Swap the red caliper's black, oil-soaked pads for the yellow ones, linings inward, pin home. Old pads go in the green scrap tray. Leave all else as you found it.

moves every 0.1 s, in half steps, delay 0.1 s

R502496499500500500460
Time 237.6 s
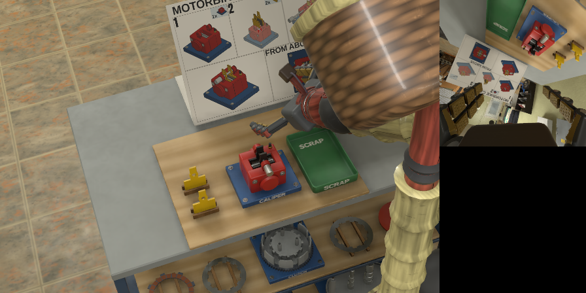C548 R509760515462560571430531436132e577664388

R503498496501496497460
R502502495503490492460
R500504491504478485500
R497506486506466477500
R497510481510456470460
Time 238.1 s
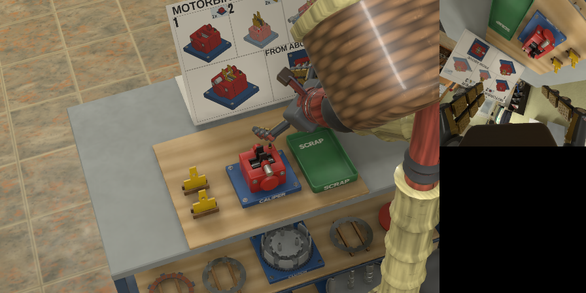C548 R508761514459562567441538429126e577664388

R496514479511452468460
R496512479510452466460
R496512479510452466460
R497512481510450466460
R496514479508450467460
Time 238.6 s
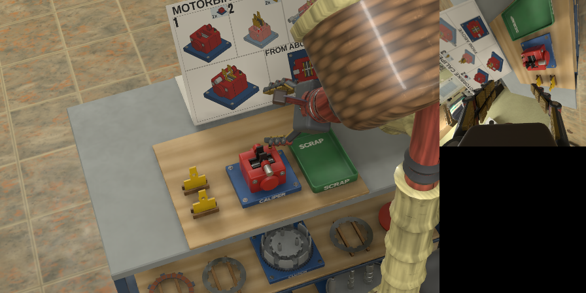C548 R506765508453570554492557418082e576665388

R496512479508452467460
R496512479510452466464
R497514481510450466500
R497514481510450466500
R498514483510452466500e490496521
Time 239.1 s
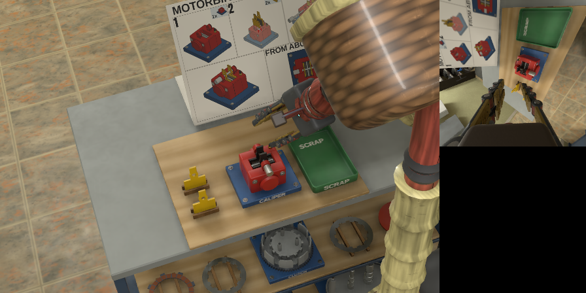C548 R505769503455581539547558433036e573662393

R497516481510452466500e488498522
R495516482510450466500e489498523
R496514484510450466500
R497516486510450466500
R496518488511452468500
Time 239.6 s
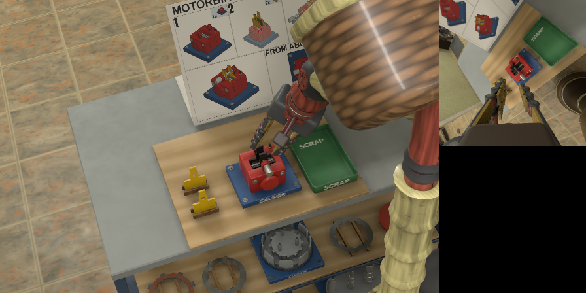C548 R503774499467590529586541470032e571661399

R497520490510452466500
R496522493510450466500
R496524496511452468500
R496528500509456469500
R498522505508464476500
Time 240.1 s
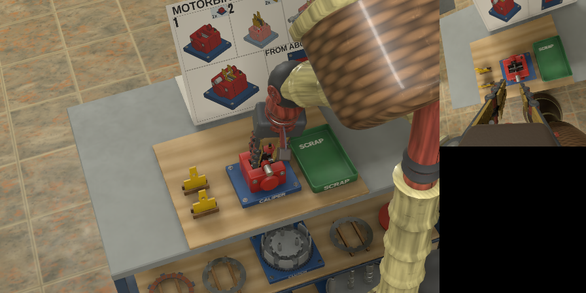C548 R502781497484595527598512516032e566661406

R499518507505476484500
R502510504503488492500
R503502501503494496500
hold
R504498500500500500500
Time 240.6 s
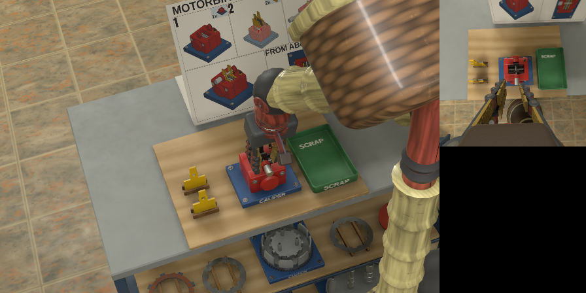C548 R501785498491596528595500532032e562662410

R503498501
hold
hold
R504496498
hold
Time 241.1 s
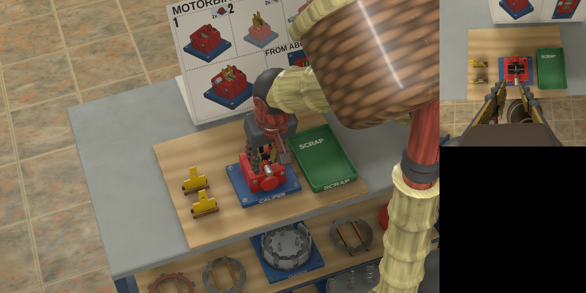C548 R501785499491596528595500532032e562662411

R505494497
R507494496
R506494499
hold
hold
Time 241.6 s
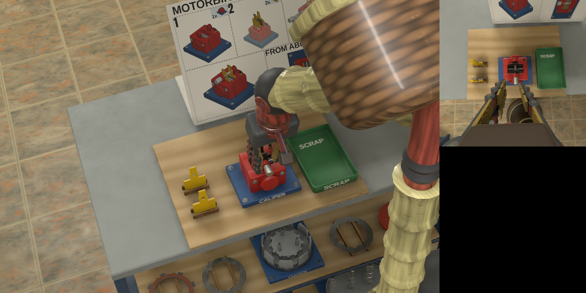C548 R502784498491596528595500532032e563662410

R502500499
R507510496
R512522496
R515532499
R513538500498500501500
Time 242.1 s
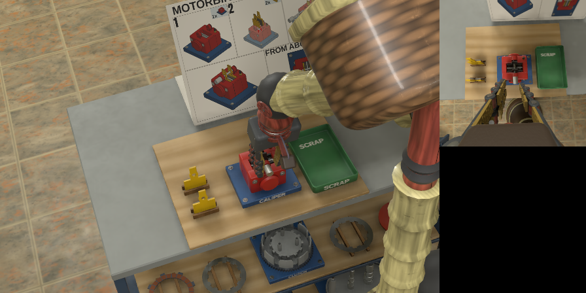C548 R503788498491596528595500532032e562663410

R510538502
R506534504
R503526505
R501520506
R502510504
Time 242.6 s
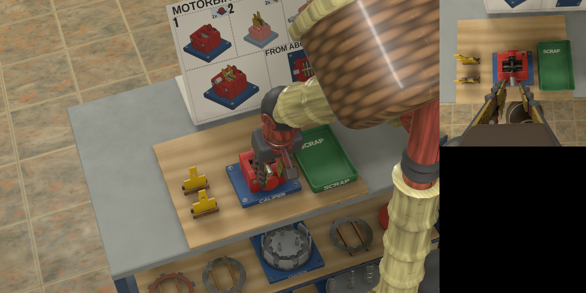C548 R504798499491596527595500532032e559665415

R503502501
hold
R504496498500500500468
hold
hold
hold
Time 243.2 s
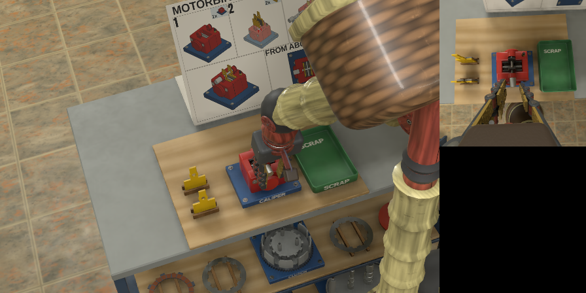C548 R504799500491596527595500532032e558666416

hold
hold
hold
hold
hold
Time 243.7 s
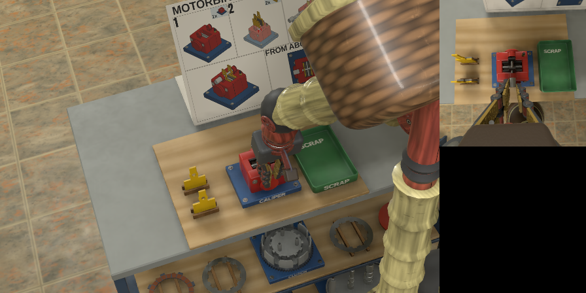C548 R504799500491596527595500532015e558666416

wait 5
R503498501
hold
hold
R504498491
R507498483
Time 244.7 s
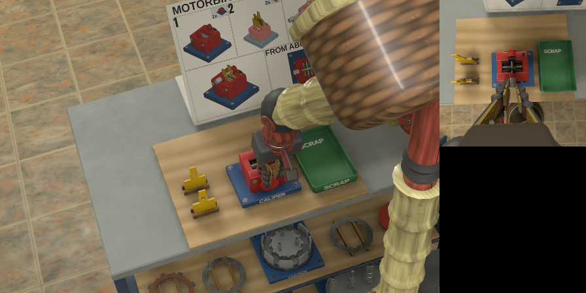C548 R504799500491596527595500532014e558666417

R511498472
R513496464
R514496461
R513498464501500502500
R511504477508500503500
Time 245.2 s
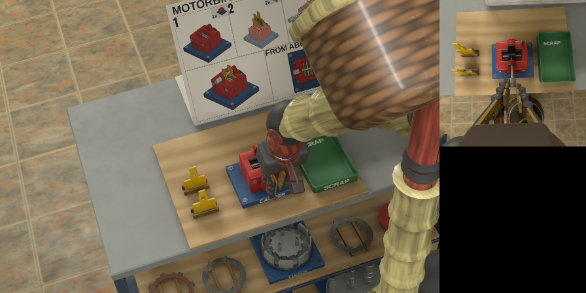C548 R506799491491596527595500532014e562665411

R508508489515500504500
R504508496516500505500
R503506496512500505500
R504502498506500504500
hold
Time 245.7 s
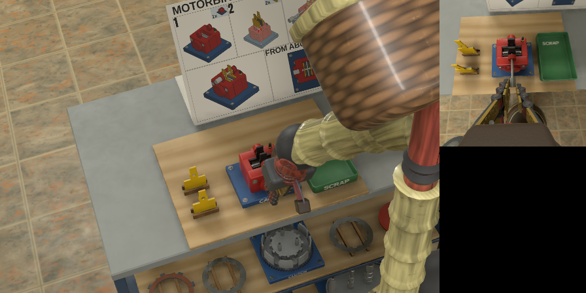C548 R507801489487592538595500532014e566667405

R502498499502500499500
Re501508497
hold
hold
hold
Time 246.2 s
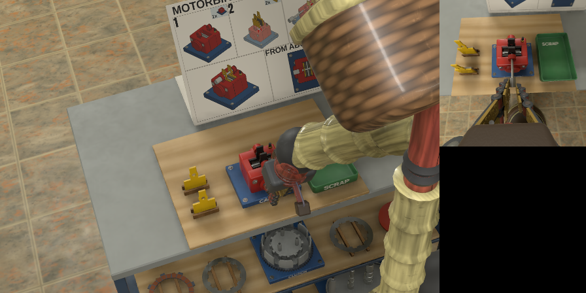C548 R507802489487591539595500532014e567669404

R504498498501500502516
hold
R504496498
hold
hold
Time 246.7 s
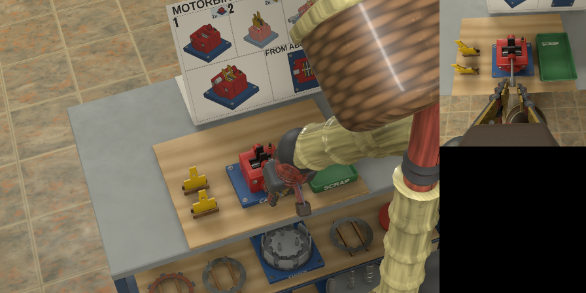C548 R507801489487591539595500532023e567669403

hold
R502496499
R504486496
R506474490500498500479
R506464490498488496500
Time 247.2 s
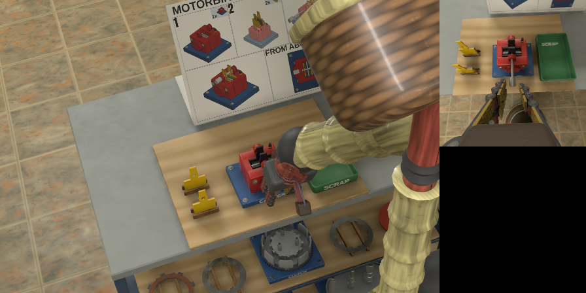C548 R507800488487591539595500532030e568668403

R503458496496474493500
R499466512495458489500
R496478522492446484500e475476535
R493484530491440482500e474490542
R491482531491436482500
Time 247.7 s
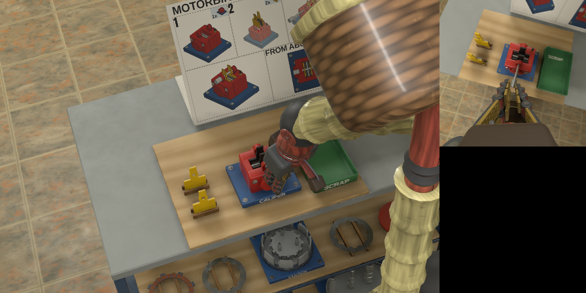C548 R507792490484594530578494563009e567661404

R495482530491432482500
R493482530491432482500
R493484530491432482500
R493484530491432482500
R493482530491432482500
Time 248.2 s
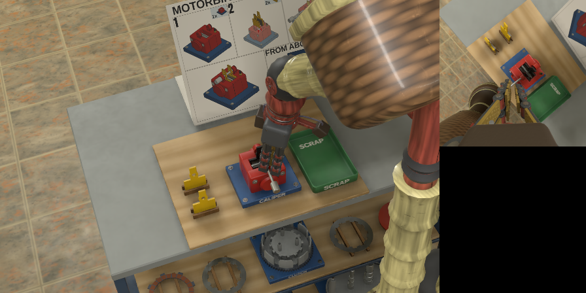C548 R504788499487599511525492597009e560661417

R494484532493432481500
R493488535495438485500
R491494536494448488500
R493502530495468491500
R496508522
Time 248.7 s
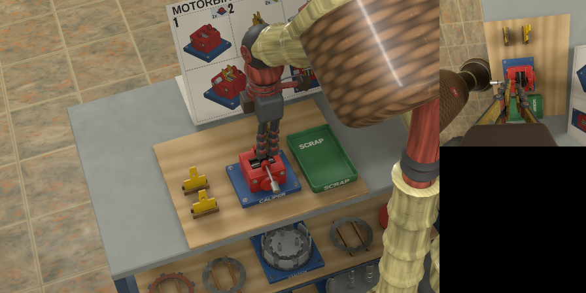C548 R501786508499600500470500595009e551663431

R499506512
R502500504
hold
hold
hold
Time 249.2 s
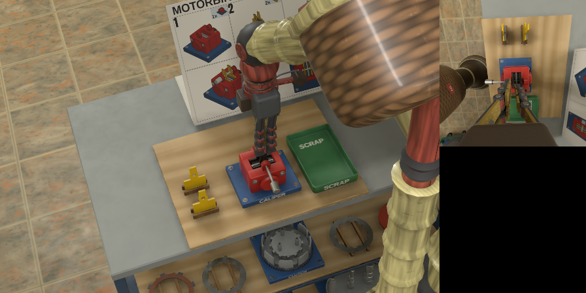C548 R500787511500600500468500595009e549665435

R501504502
R501512502
R503518501
R502518499
R504516498
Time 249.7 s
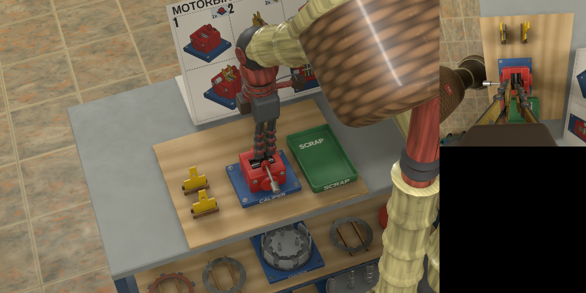C548 R500791511500600500468500595009e548666436

R504512498
R502506499
R502500499
hold
R504496500500500500491
hold
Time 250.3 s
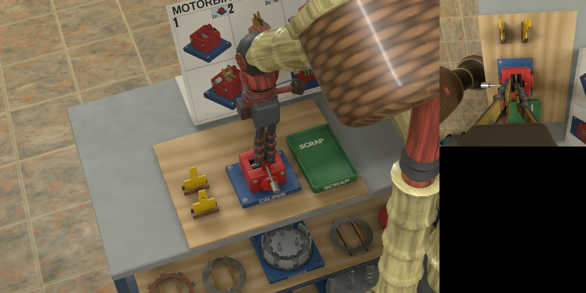C548 R500794511500600500468500595009e547667437

hold
hold
hold
hold
hold
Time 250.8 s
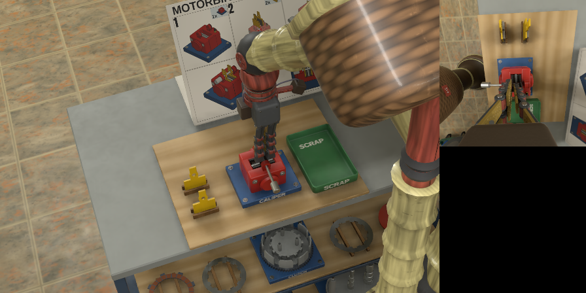C548 R500794511500600500468500595004e547667437

hold
R502494499
R502484499
R502470499
R502448499
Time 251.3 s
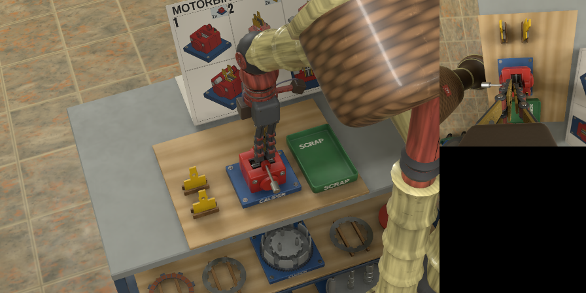C548 R500793511500600499468501595003e547667437

R504432500
R517428507
R534438514
R562466529501500502500
R582494544505500502500
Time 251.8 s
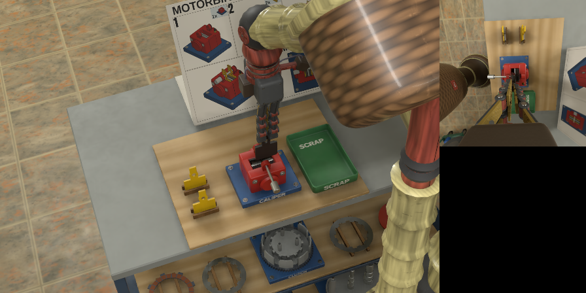C548 R503778513500600500468500595003e552661432

R591520551513500504500
R585534553522500504500
R573544551530500507500
R561548545536500509500
R553550543537502511500
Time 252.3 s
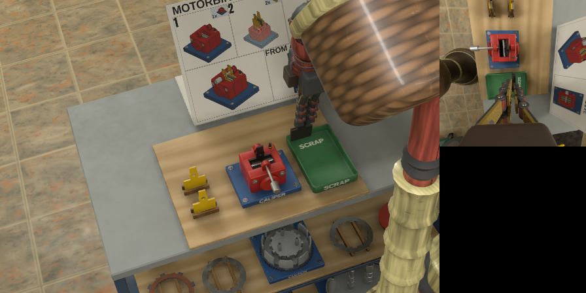C548 R524783526494599514468485594003e559662432

R548546541534502510500
R535534529526500507500
R522520518516500505500
R513506507510500502500
hold
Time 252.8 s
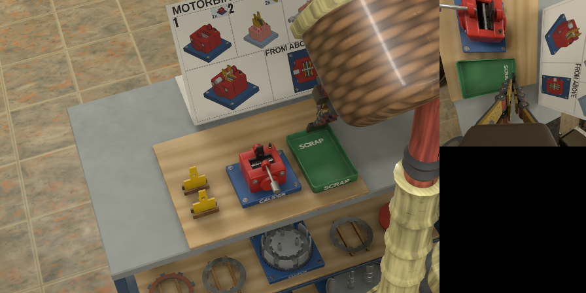C548 R534794536486591538471460587003e564665430

R501498497
hold
hold
hold
hold
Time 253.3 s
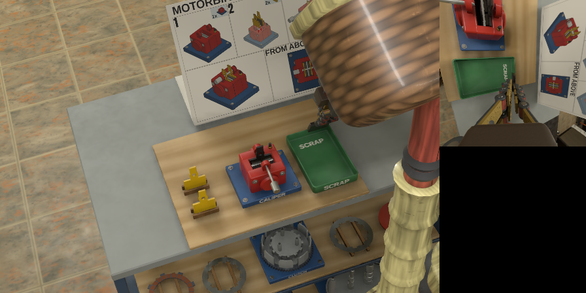C548 R535795536486591540471458586003e564666430

hold
hold
R501496497
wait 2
R501502497
R501510497
R501522497
R502526499
R502522499
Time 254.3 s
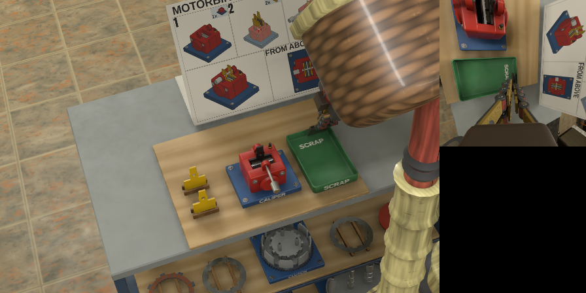C548 R535799536487591539471458586003e563667432

R502514499500500500518
R501506497
hold
R501496497
hold
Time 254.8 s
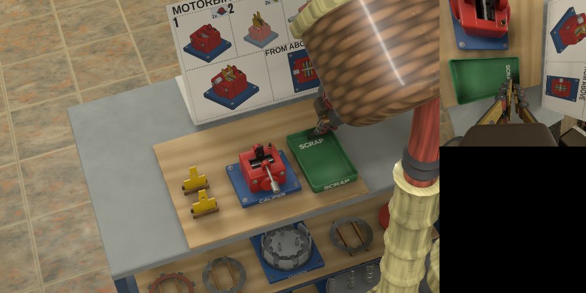C548 R535802536487591539471458586005e563668434

hold
hold
hold
R501498497
R504500491
R505506484
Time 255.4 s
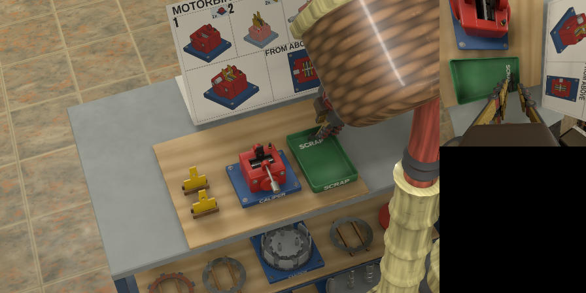C548 R535802536487591539471458586024e563668434

R507514474
R510520470
R510526470
R509530473
R507518479
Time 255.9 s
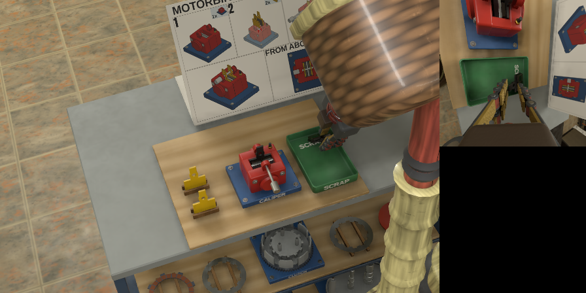C548 R537807530487591540471458586024e563669432

R507502483
hold
R502496495
hold
hold
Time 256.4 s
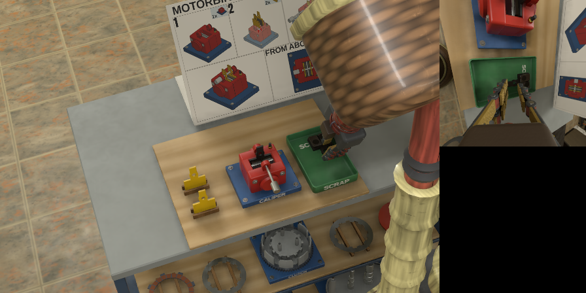C548 R538810527487591540471458586024e564670431

R504488494
R505474488
R505452479
R497436472496500500494e509480451
R474428475487500497500e500478464
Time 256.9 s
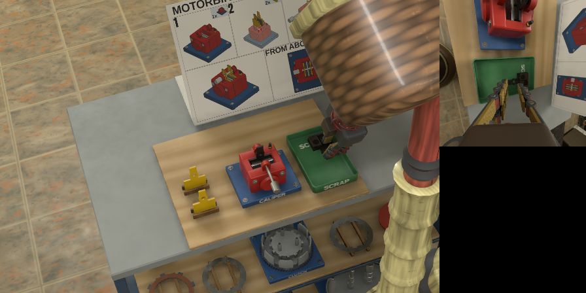C548 R538805524487591540471458586024e565667426

R450430480479500493500e486480494
R427440492472500489500
R415456496468500489500
R409464497466500490500
R409470492470500493500
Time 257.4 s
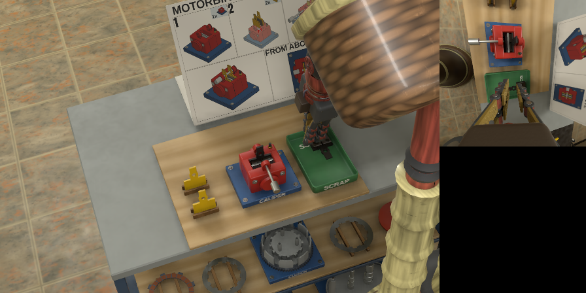C548 R524789520493597522469477592018e561662425

R411486484475500495500
R416502480479500495500
R436516483487498497500
R456526489493498499500
R478526491
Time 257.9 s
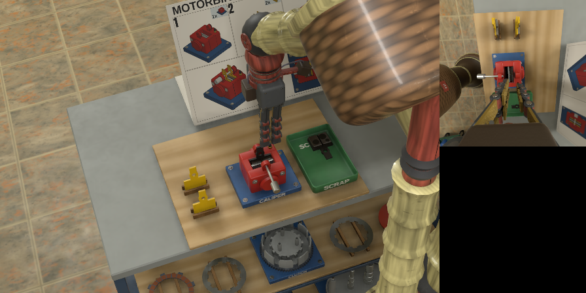C548 R502787517500600501468499595018e548665438

R493520495
R501510497
R502504499
hold
R502498499
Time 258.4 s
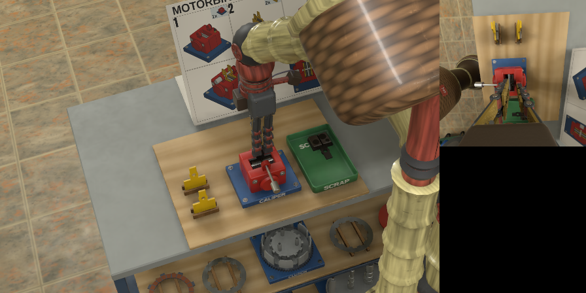C548 R498792516500600500468500595018e546668440

hold
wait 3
R504496500
hold
hold
hold
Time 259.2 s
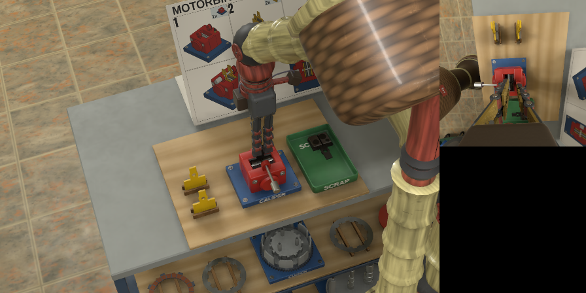C548 R498792516500600500468500595018e546668440

R502502499
R503508501500502500482
hold
hold
hold
hold
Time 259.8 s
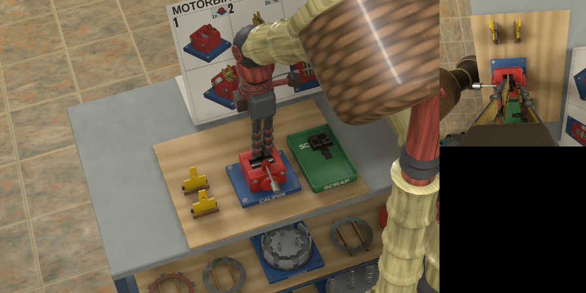C548 R498794517500600500469500595018e545668441

hold
hold
hold
R502496499
R502486499
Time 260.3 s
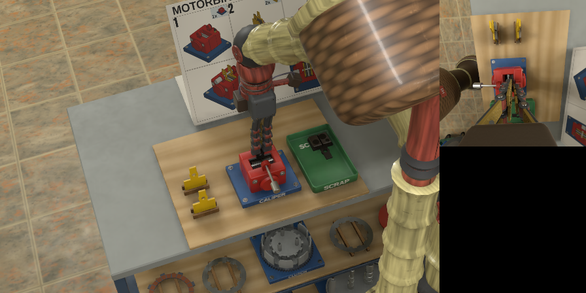C548 R498793517500600500469500595003e545668441

R504472498
R504450498
R504434498
R512428501
R527438504
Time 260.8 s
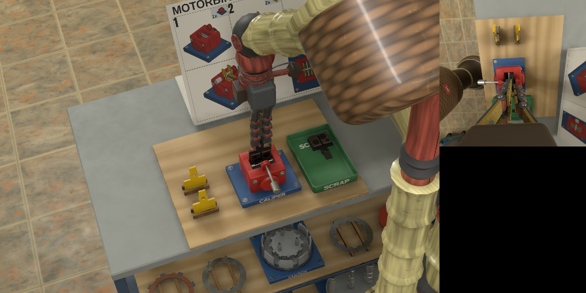C548 R498785516500600500469500595003e547665438

R555462512
R582488517503500501500
R591516517511500504500
R587532512523500506500
R570542505530500507500
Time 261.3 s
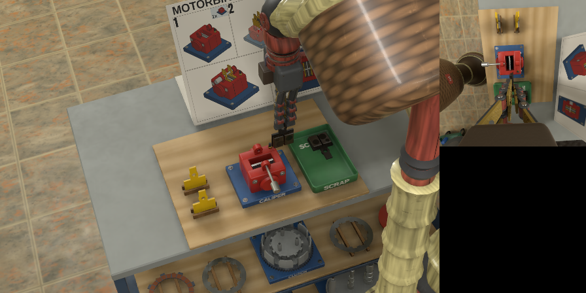C548 R514778520498600503469497595003e555661433

R552546501534500510500
R540548500534500510500
R533546499534500510500e520518463
R524536499526500507500
R517522498516500505500
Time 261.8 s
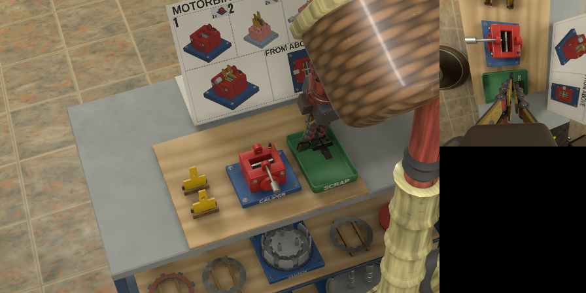C548 R528791521489594532470466589003e563662421

R510506502510500502500
hold
hold
R501496497
R501496497501500502500
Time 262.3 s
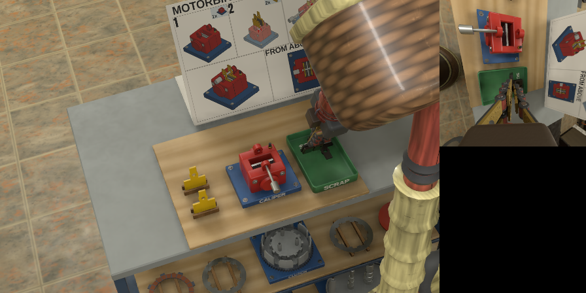C548 R530795521487591539471459586003e564664419

hold
hold
R504504498
R504512498
R503520501
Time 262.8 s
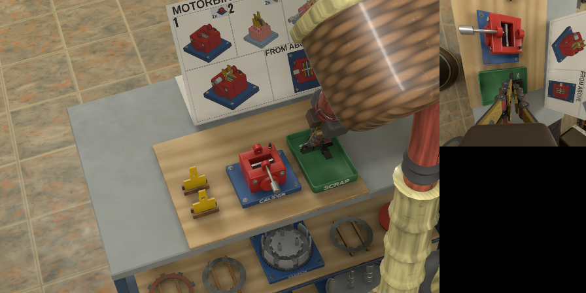C548 R530795521487591539471458586003e564664419

R503526501
R504524498
R504516498501498502518
hold
R501498497
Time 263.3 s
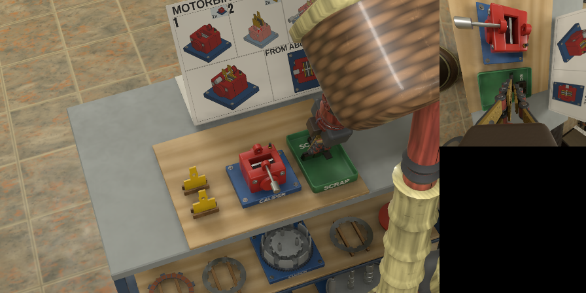C548 R530802521486591539471458586003e563666423

hold
hold
hold
hold
R503500492
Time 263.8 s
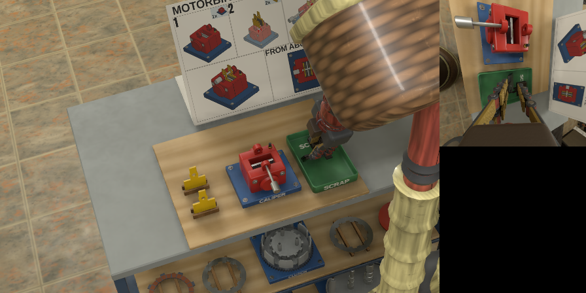C548 R530802521486591539471458586024e563666423

R505506484
R508514476
R510524470
R510530470
R510528475
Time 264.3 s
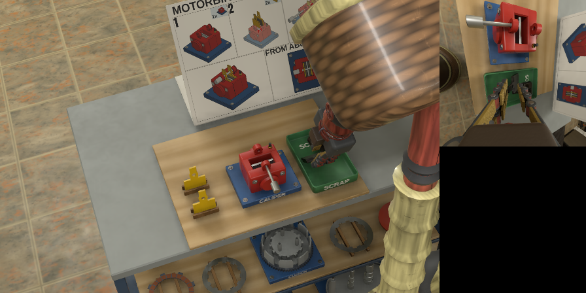C548 R531805518486591539471458586024e564667422

R509516478
R506502481
R504496489
hold
hold
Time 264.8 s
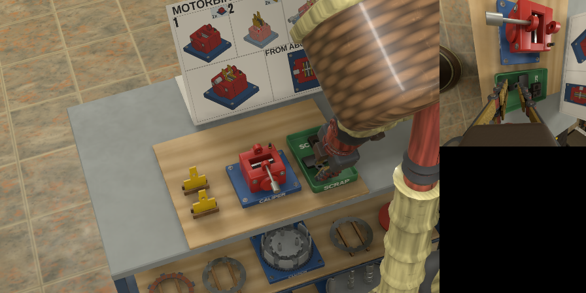C548 R533810512486591540471458586024e564667420

hold
hold
R504496498
R504490496
R504478491
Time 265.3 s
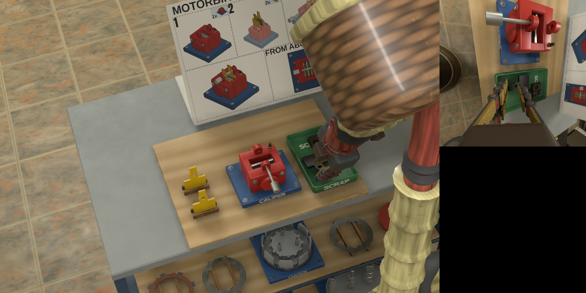C548 R533810512486591539471458586024e564667420

R503456483e510486466
R498432474496500497500e513474446
R477418471489500496500e511474454
R442414482481500494500
R409430488476500492500
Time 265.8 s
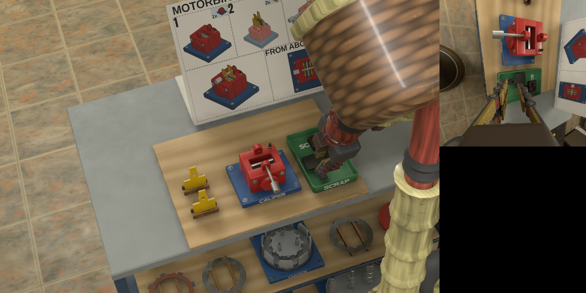C548 R531797507487592537470461587024e567662410

R385454486474500493500
R376476480476500492500
R374490472479500493500
R375498469480500496500
R375504469481500498500
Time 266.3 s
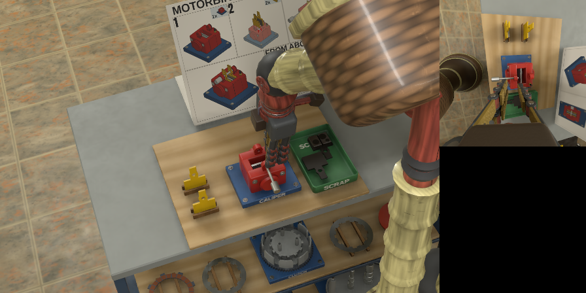C548 R502786503495598518469482593024e557660419

R381512468481498498500
R389526471483498497500
R411540475486500498500
R439550481488500499500
R467548488
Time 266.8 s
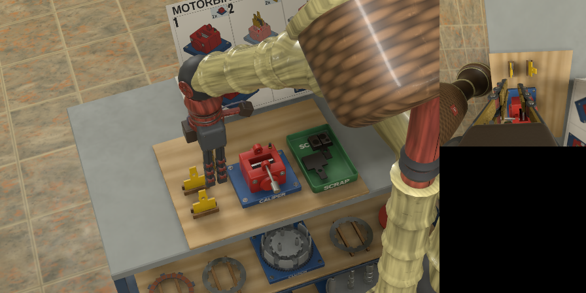C548 R472791495500600503468497595024e537667432

R487538491
R497522495
R501508497
R500502500
hold
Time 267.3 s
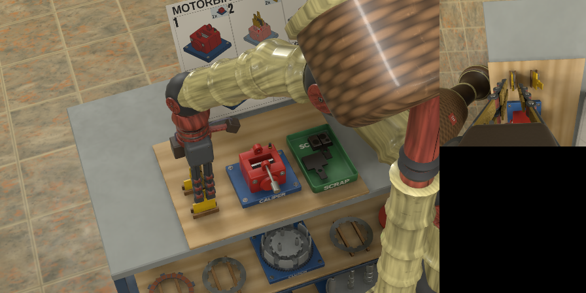C548 R467800493500600500468500595024e531671435

hold
R504498498
hold
hold
R504498496
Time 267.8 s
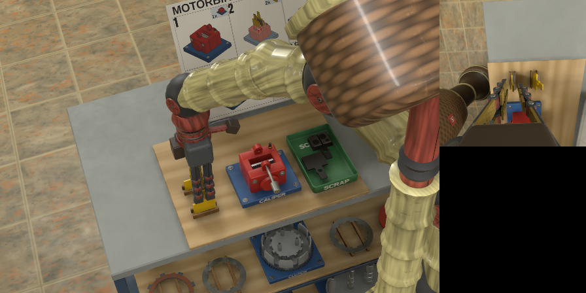C548 R466801493500600500468500595024e531671436

R505502493497500499476
hold
hold
R504496500
hold
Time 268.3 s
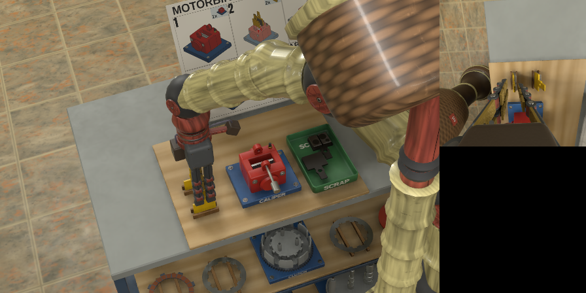C548 R467801492500600499468501595024e531672436

hold
hold
hold
hold
hold
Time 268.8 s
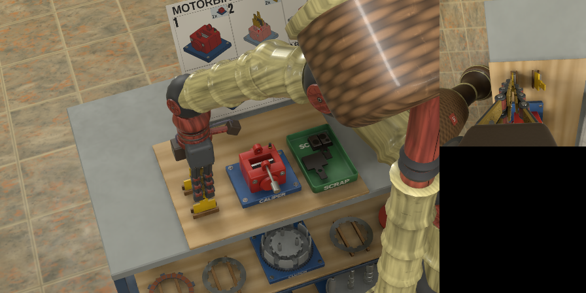C548 R467801492500600499468501595003e531672436

R502494499
R502486499
R502472499
R504446500
R507424501
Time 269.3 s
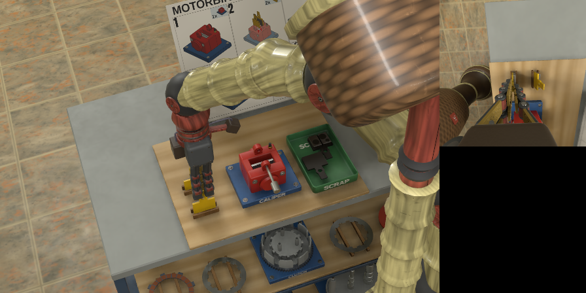C548 R467799493500600499468501595003e532671435

R515406508
R529406512
R547418526
R566440538e530488498
R580462547e530494505
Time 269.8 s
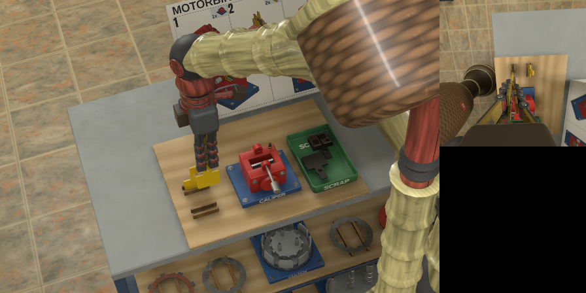C548 R472778495500600499468501595003e540662430

R588482550e527498509
R588492550e522498513
R585502544e519502515
R566518534e509506518
R547534521
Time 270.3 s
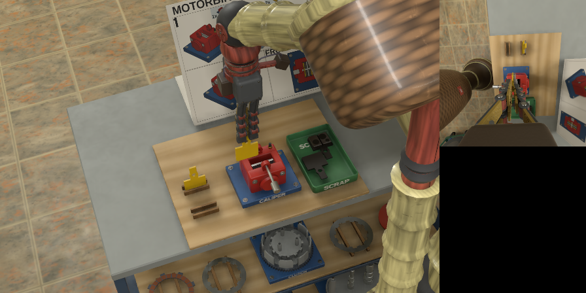C548 R494773509499600498468501595003e549661431

R525534510
R511522504
R504510500502500499500
R504504498
hold
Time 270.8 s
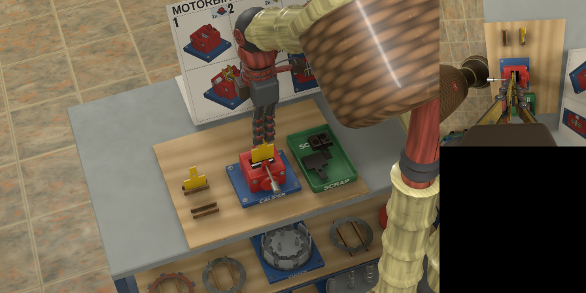C548 R500781512500600499468501595003e550662434

R504498498
hold
R502498499
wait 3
R504500498
R504504496
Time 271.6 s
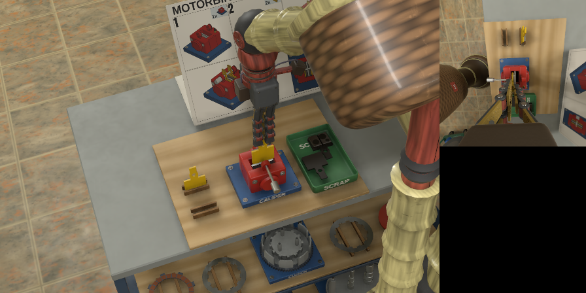C548 R500781512500600499468501595003e549663434

R503506496498500501500
R504506498
R504506500
R504506498
R503504496
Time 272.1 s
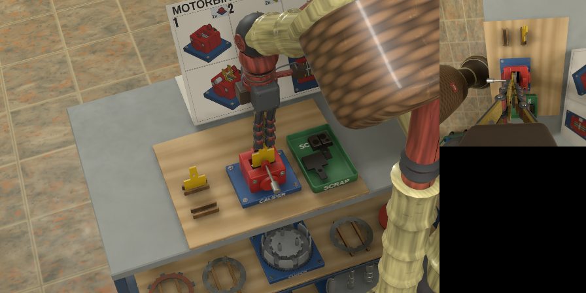C548 R500784511500600498468502595003e549663435

R503504496
R504504498
R504506498
R503508501
R503508501
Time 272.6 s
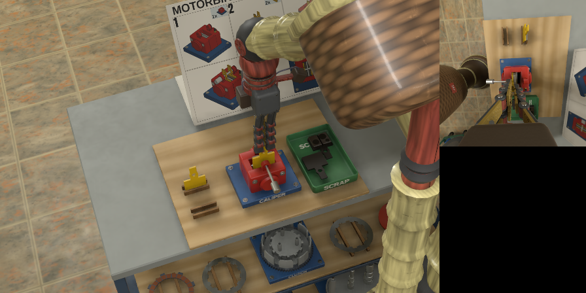C548 R500786511500600498468502595003e549664435

R502506499
R502506499
R502506499
R504508498
R504508498
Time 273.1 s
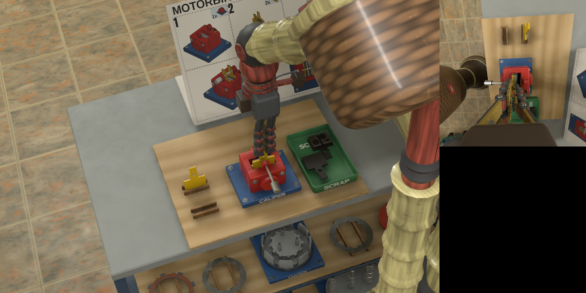C548 R500789511500600498468502595003e548665437

R504508500
R503506501
R502506499
R502508499
R502508499500500500510
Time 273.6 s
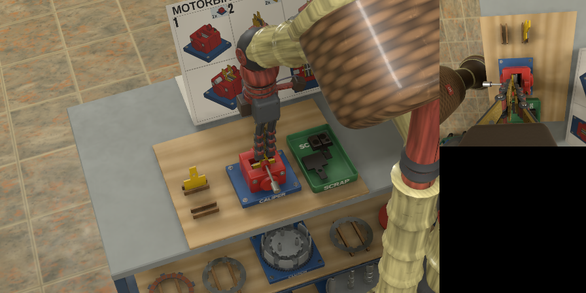C548 R500792511500600498468502595003e547666438

R502504499500500500508
hold
hold
hold
hold
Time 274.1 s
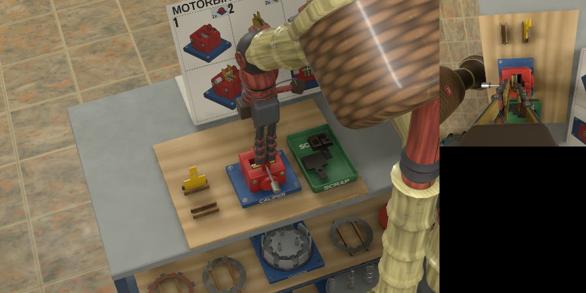C548 R500794511500600498468502595015e547667438

hold
hold
R504484500
R502472499501500502508
R487460500
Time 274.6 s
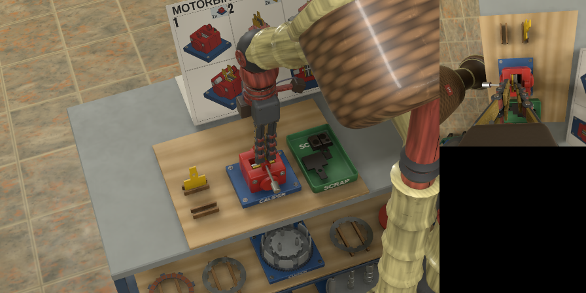C548 R500792511500600498468502595014e547666438

R466458499
R436470501502500499500
R413492501
R402504500
R402508500501498502500
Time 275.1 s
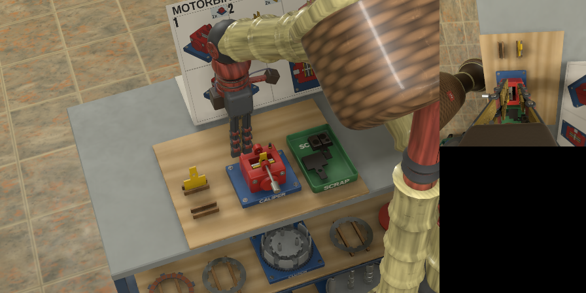C548 R484786511500600499468501595022e542666438

R408520495
R419534491
R442544491
R465548493
R485540496
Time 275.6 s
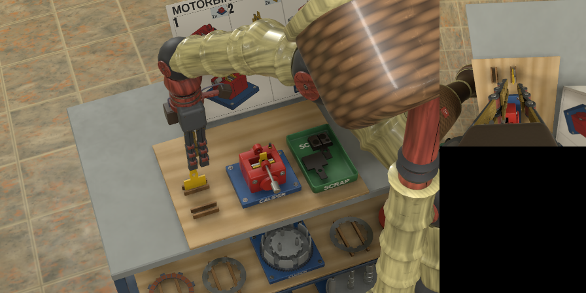C548 R463795510501600500467501594022e528674444

R496526497
R501510497
R503502496
Re498512501
hold
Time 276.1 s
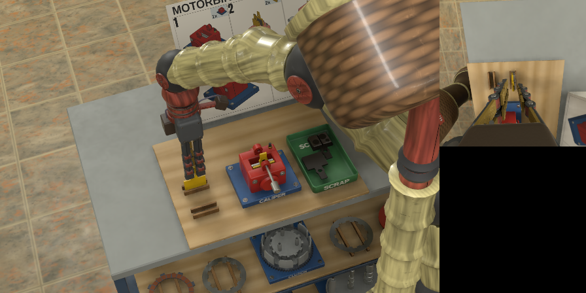C548 R461801510500600500467500594022e525677446

hold
hold
R504500498500502500500
R504502496500502500478
R504502496
hold
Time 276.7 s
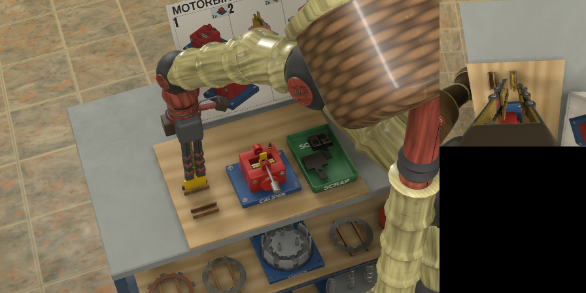C548 R461801509500600500468500595022e525678446

hold
hold
hold
hold
hold
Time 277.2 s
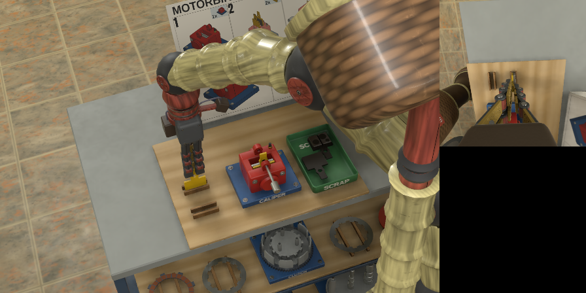C548 R461801509500600500468500595004e525678446

R503494501
R503484501
R504470498500502500500
R504448498500506500500
R506434499500510500500
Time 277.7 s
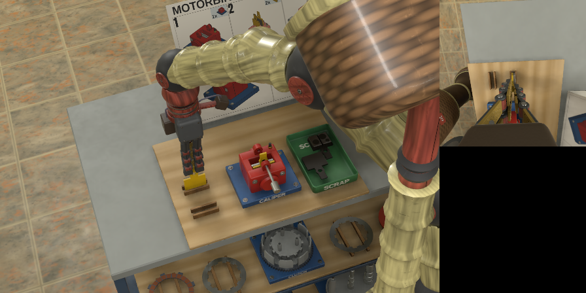C548 R461799509500600500469500595003e526677445

R512436501500526500500
R516452501500546500500
R521466503500566500500
R522468504500582500500
R527468504500594500500
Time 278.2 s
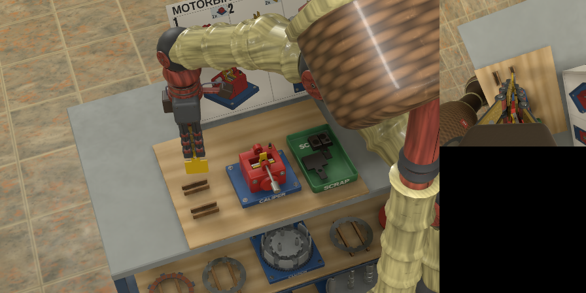C548 R464786510500600500502500600003e531671441

R529468503500600500500
R531466504498602501500
R533468503498604501500
R538472505500604500500
R541476506500604500500
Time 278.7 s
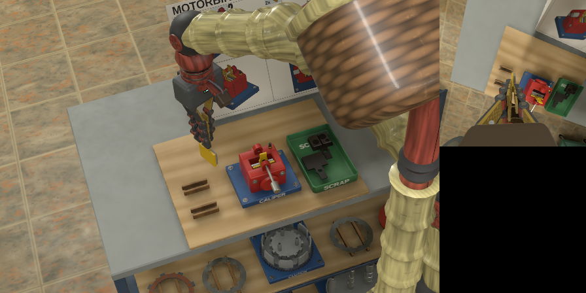C548 R471778511500600500581500559003e536666439

R546480506500602500500
R550482506500602500500
R554484509498604501500
R555486508498604501500
R555488508499600498500
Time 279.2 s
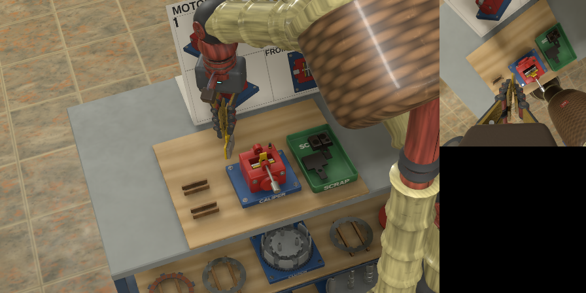C548 R483774513499600500594501467003e543663437

R551488508499594498500
R543492505500580500500
R538502505500562500500
R531522504502542499500
R524538503502526499500
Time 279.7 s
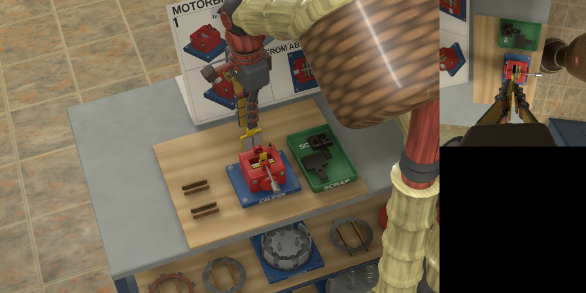C548 R495773515500600500543500410003e548661435

R514536502500512500500
R508522503500504500500
R506510499
R505504497
R504500498
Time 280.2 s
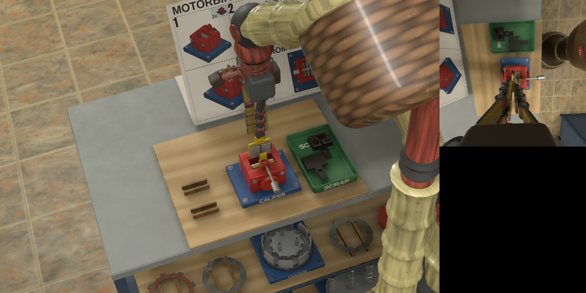C548 R498781516500600500531500405003e548662437

hold
hold
hold
R503500501
R503504501500498500500
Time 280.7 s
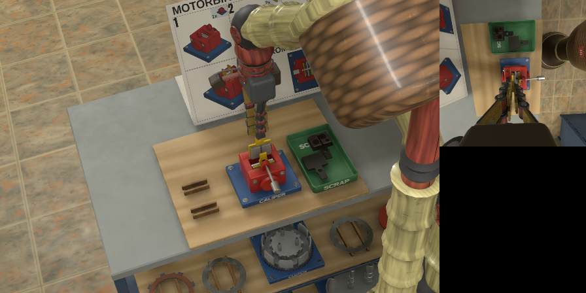C548 R498781516500600500531500405003e548663437

R503506501
R502506499
R504506498
R504504498
R503504501
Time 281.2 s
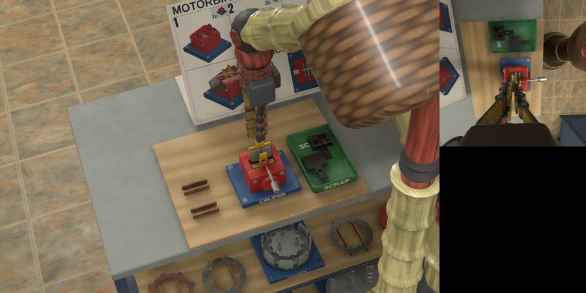C548 R498784516500600500532500405003e547663438

R501504502
R503504501
R503504501
R504506498
R504508498
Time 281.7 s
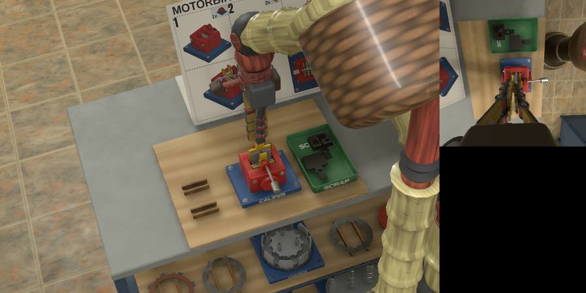C548 R498786517500600500532500405003e546664439

R502508499
R502506499
R504506498
R504508498
R504508498
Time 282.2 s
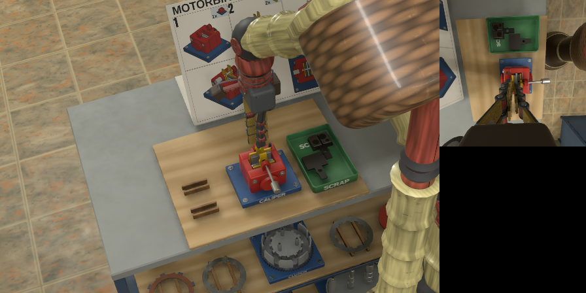C548 R498789517500600500532500405003e546665440

R502508499
R502508499
R504508498
R504506498
R504506498
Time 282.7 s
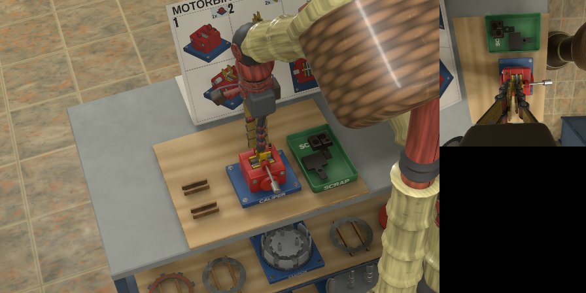C548 R498792517500600500532500405003e545666441

R502506499500500500510
R503502501500500500503
hold
hold
hold
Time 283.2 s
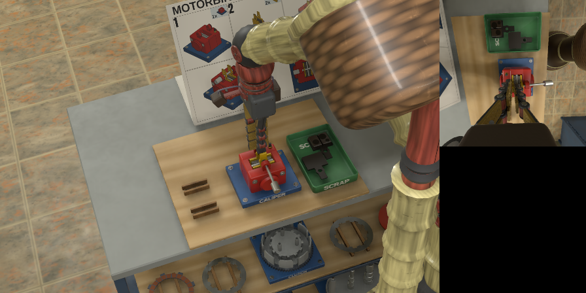C548 R498794517500600500532500405007e545667442

hold
hold
R504484498
R503472496500498500522
R505464493502490499500
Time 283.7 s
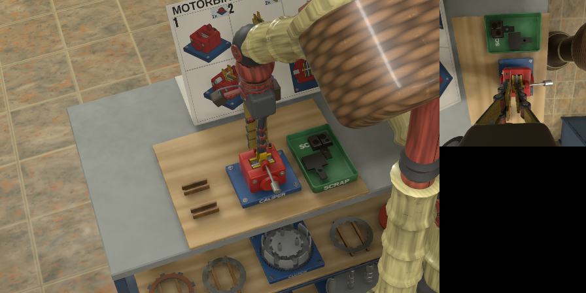C548 R498792517500600500532500405008e545667442

R508464485505478497500
R512474474511462495500
R513486464516446492500
R517496458518436491500
R516496456520432490500
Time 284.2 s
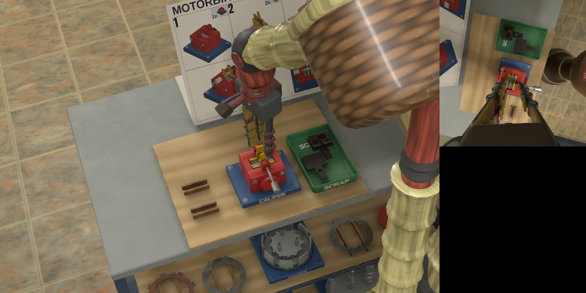C548 R501787511503599510562506422030e549662432

R518498455520432490500
R518498455520432490500
R516498456518432491500
R516498456518432491500
R516498456520432490500
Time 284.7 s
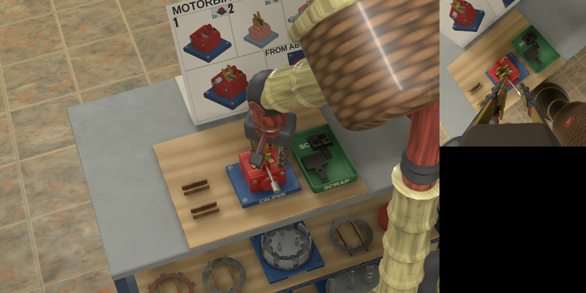C548 R504787499499595530597509476030e558658416

R517502453520432490500
R517516453516440492500
R516534456512452492500
R510548475506472495500
R503552496502490499500
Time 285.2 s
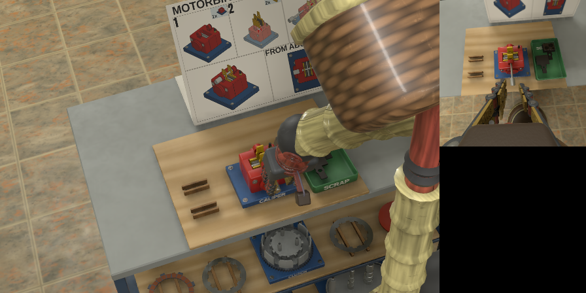C548 R508792487487591540595500531030e567657403

R498542510
R500526509
R502508504
R504502500
hold
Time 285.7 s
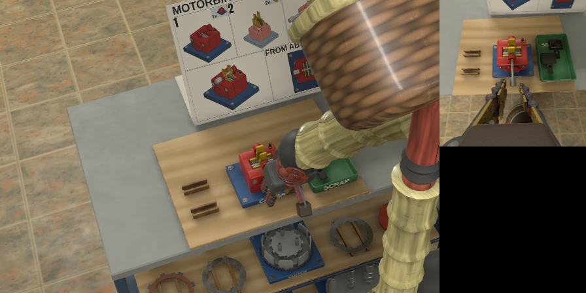C548 R507801489486590540595500532030e564661407

hold
hold
hold
hold
R503500501
R501504502500500500470
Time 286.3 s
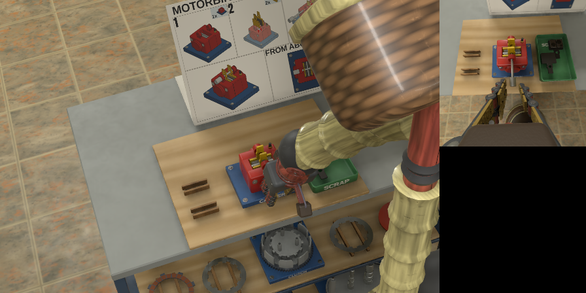C548 R508801489486590540595500532030e564661407

hold
hold
hold
hold
hold
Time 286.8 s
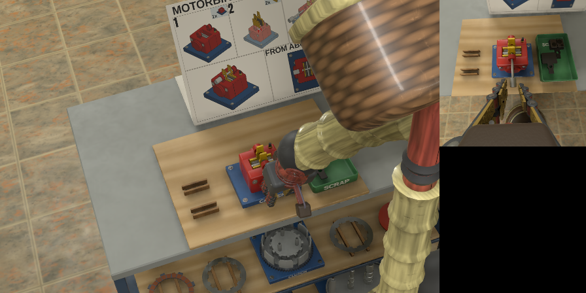C548 R507802489486591540595500532024e563662408

hold
hold
hold
R504494500496500497500
R503490501491500496500
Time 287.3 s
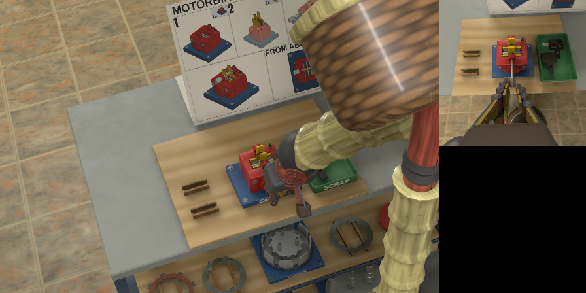C548 R507802489486590540595500532014e563662408

R504488503487500496500
R504488503487498496500
R503488501487498496500
R503488501487498497500
R500492504
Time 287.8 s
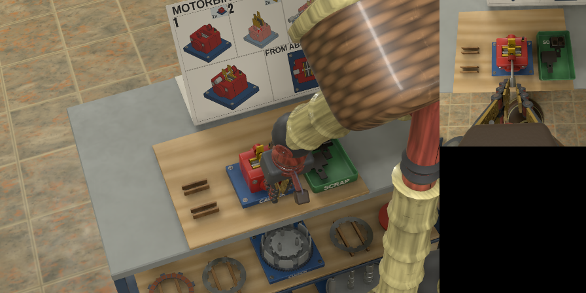C548 R507799490490595530594500533014e559656414

R500496509
R500498509500500500500
R500496509
R498496510
R498496510
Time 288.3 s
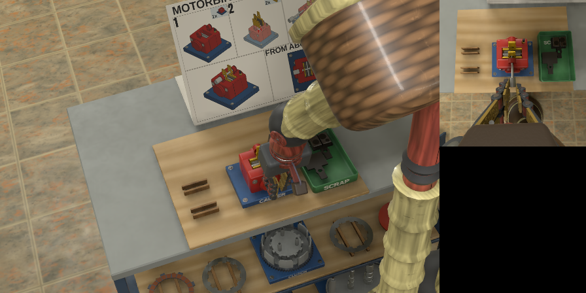C548 R507799492490596527594500534014e557656417

R500498509
R500498509
R500496509
R498496510
R498496510
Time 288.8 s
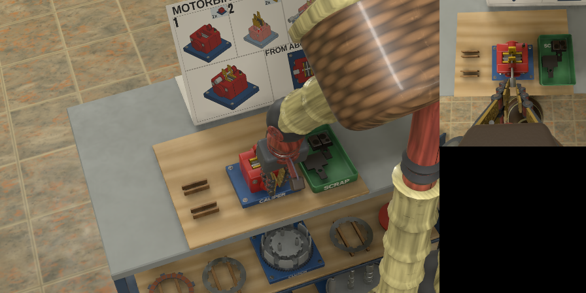C548 R506799494490596527594500534014e556656419

R501498511
R500498509
R500496509
R500496509
R498496510
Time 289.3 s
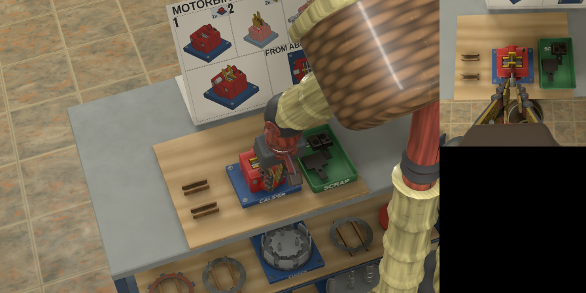C548 R505799497490596527594500534014e555656421

R498496510
R500496509
R500498509
R501498506
R502496504
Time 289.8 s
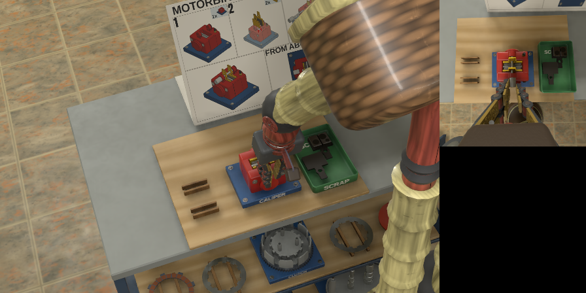C548 R504799500490596527594500534014e554657423

hold
hold
R503498501500500500500
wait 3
R503498501500500500520
hold
hold
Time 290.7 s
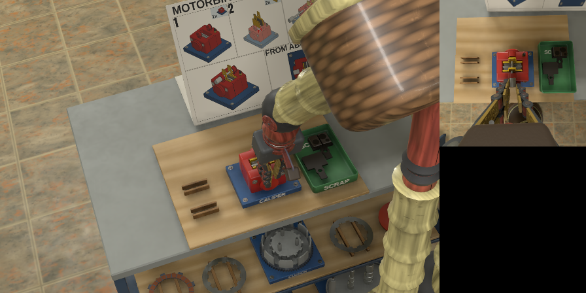C548 R504799500490596526594500534014e554657423

hold
hold
hold
hold
hold
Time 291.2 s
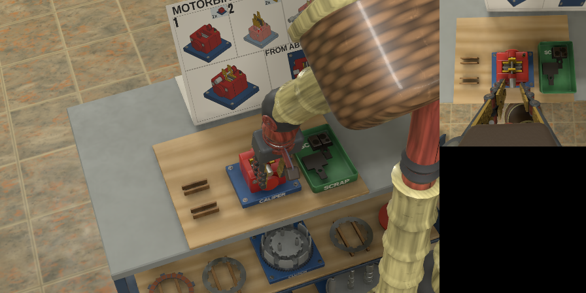C548 R504799500490596526594500534034e553657423

R504492498500500500526
R504484498
R504470494
R506452486
R511438477
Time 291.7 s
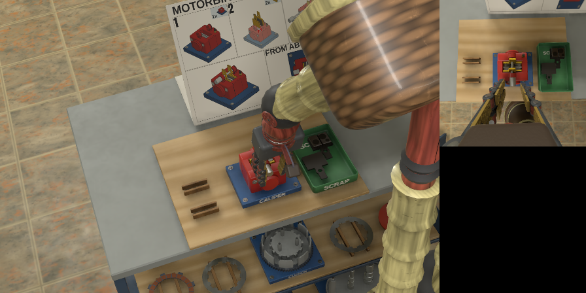C548 R504795499491596526594500534041e555656421

R515432463
R519436453
R520446450
R517460453
R514474466
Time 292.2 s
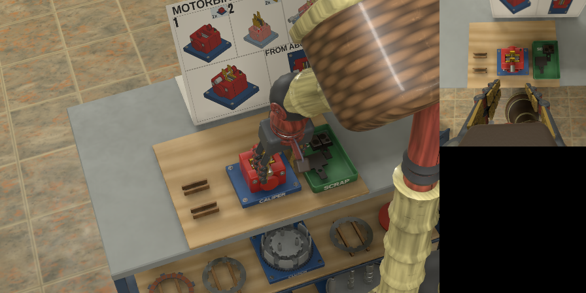C548 R508779488490596527594500534060e566650406

R509486482
R505494493
hold
hold
hold
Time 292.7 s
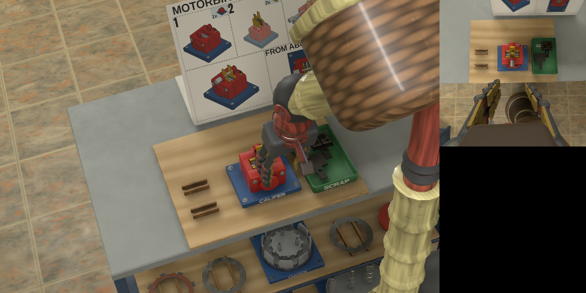C548 R509777485491596526594500534060e569649401

R504496498
hold
hold
hold
hold
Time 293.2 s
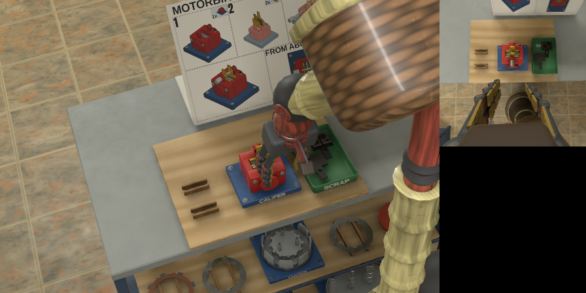C548 R509777485491596526594500534060e569649401

hold
hold
hold
hold
hold
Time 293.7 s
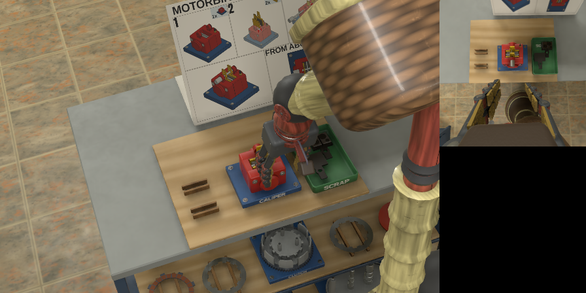C548 R509777485491596526594500534060e569649401

done
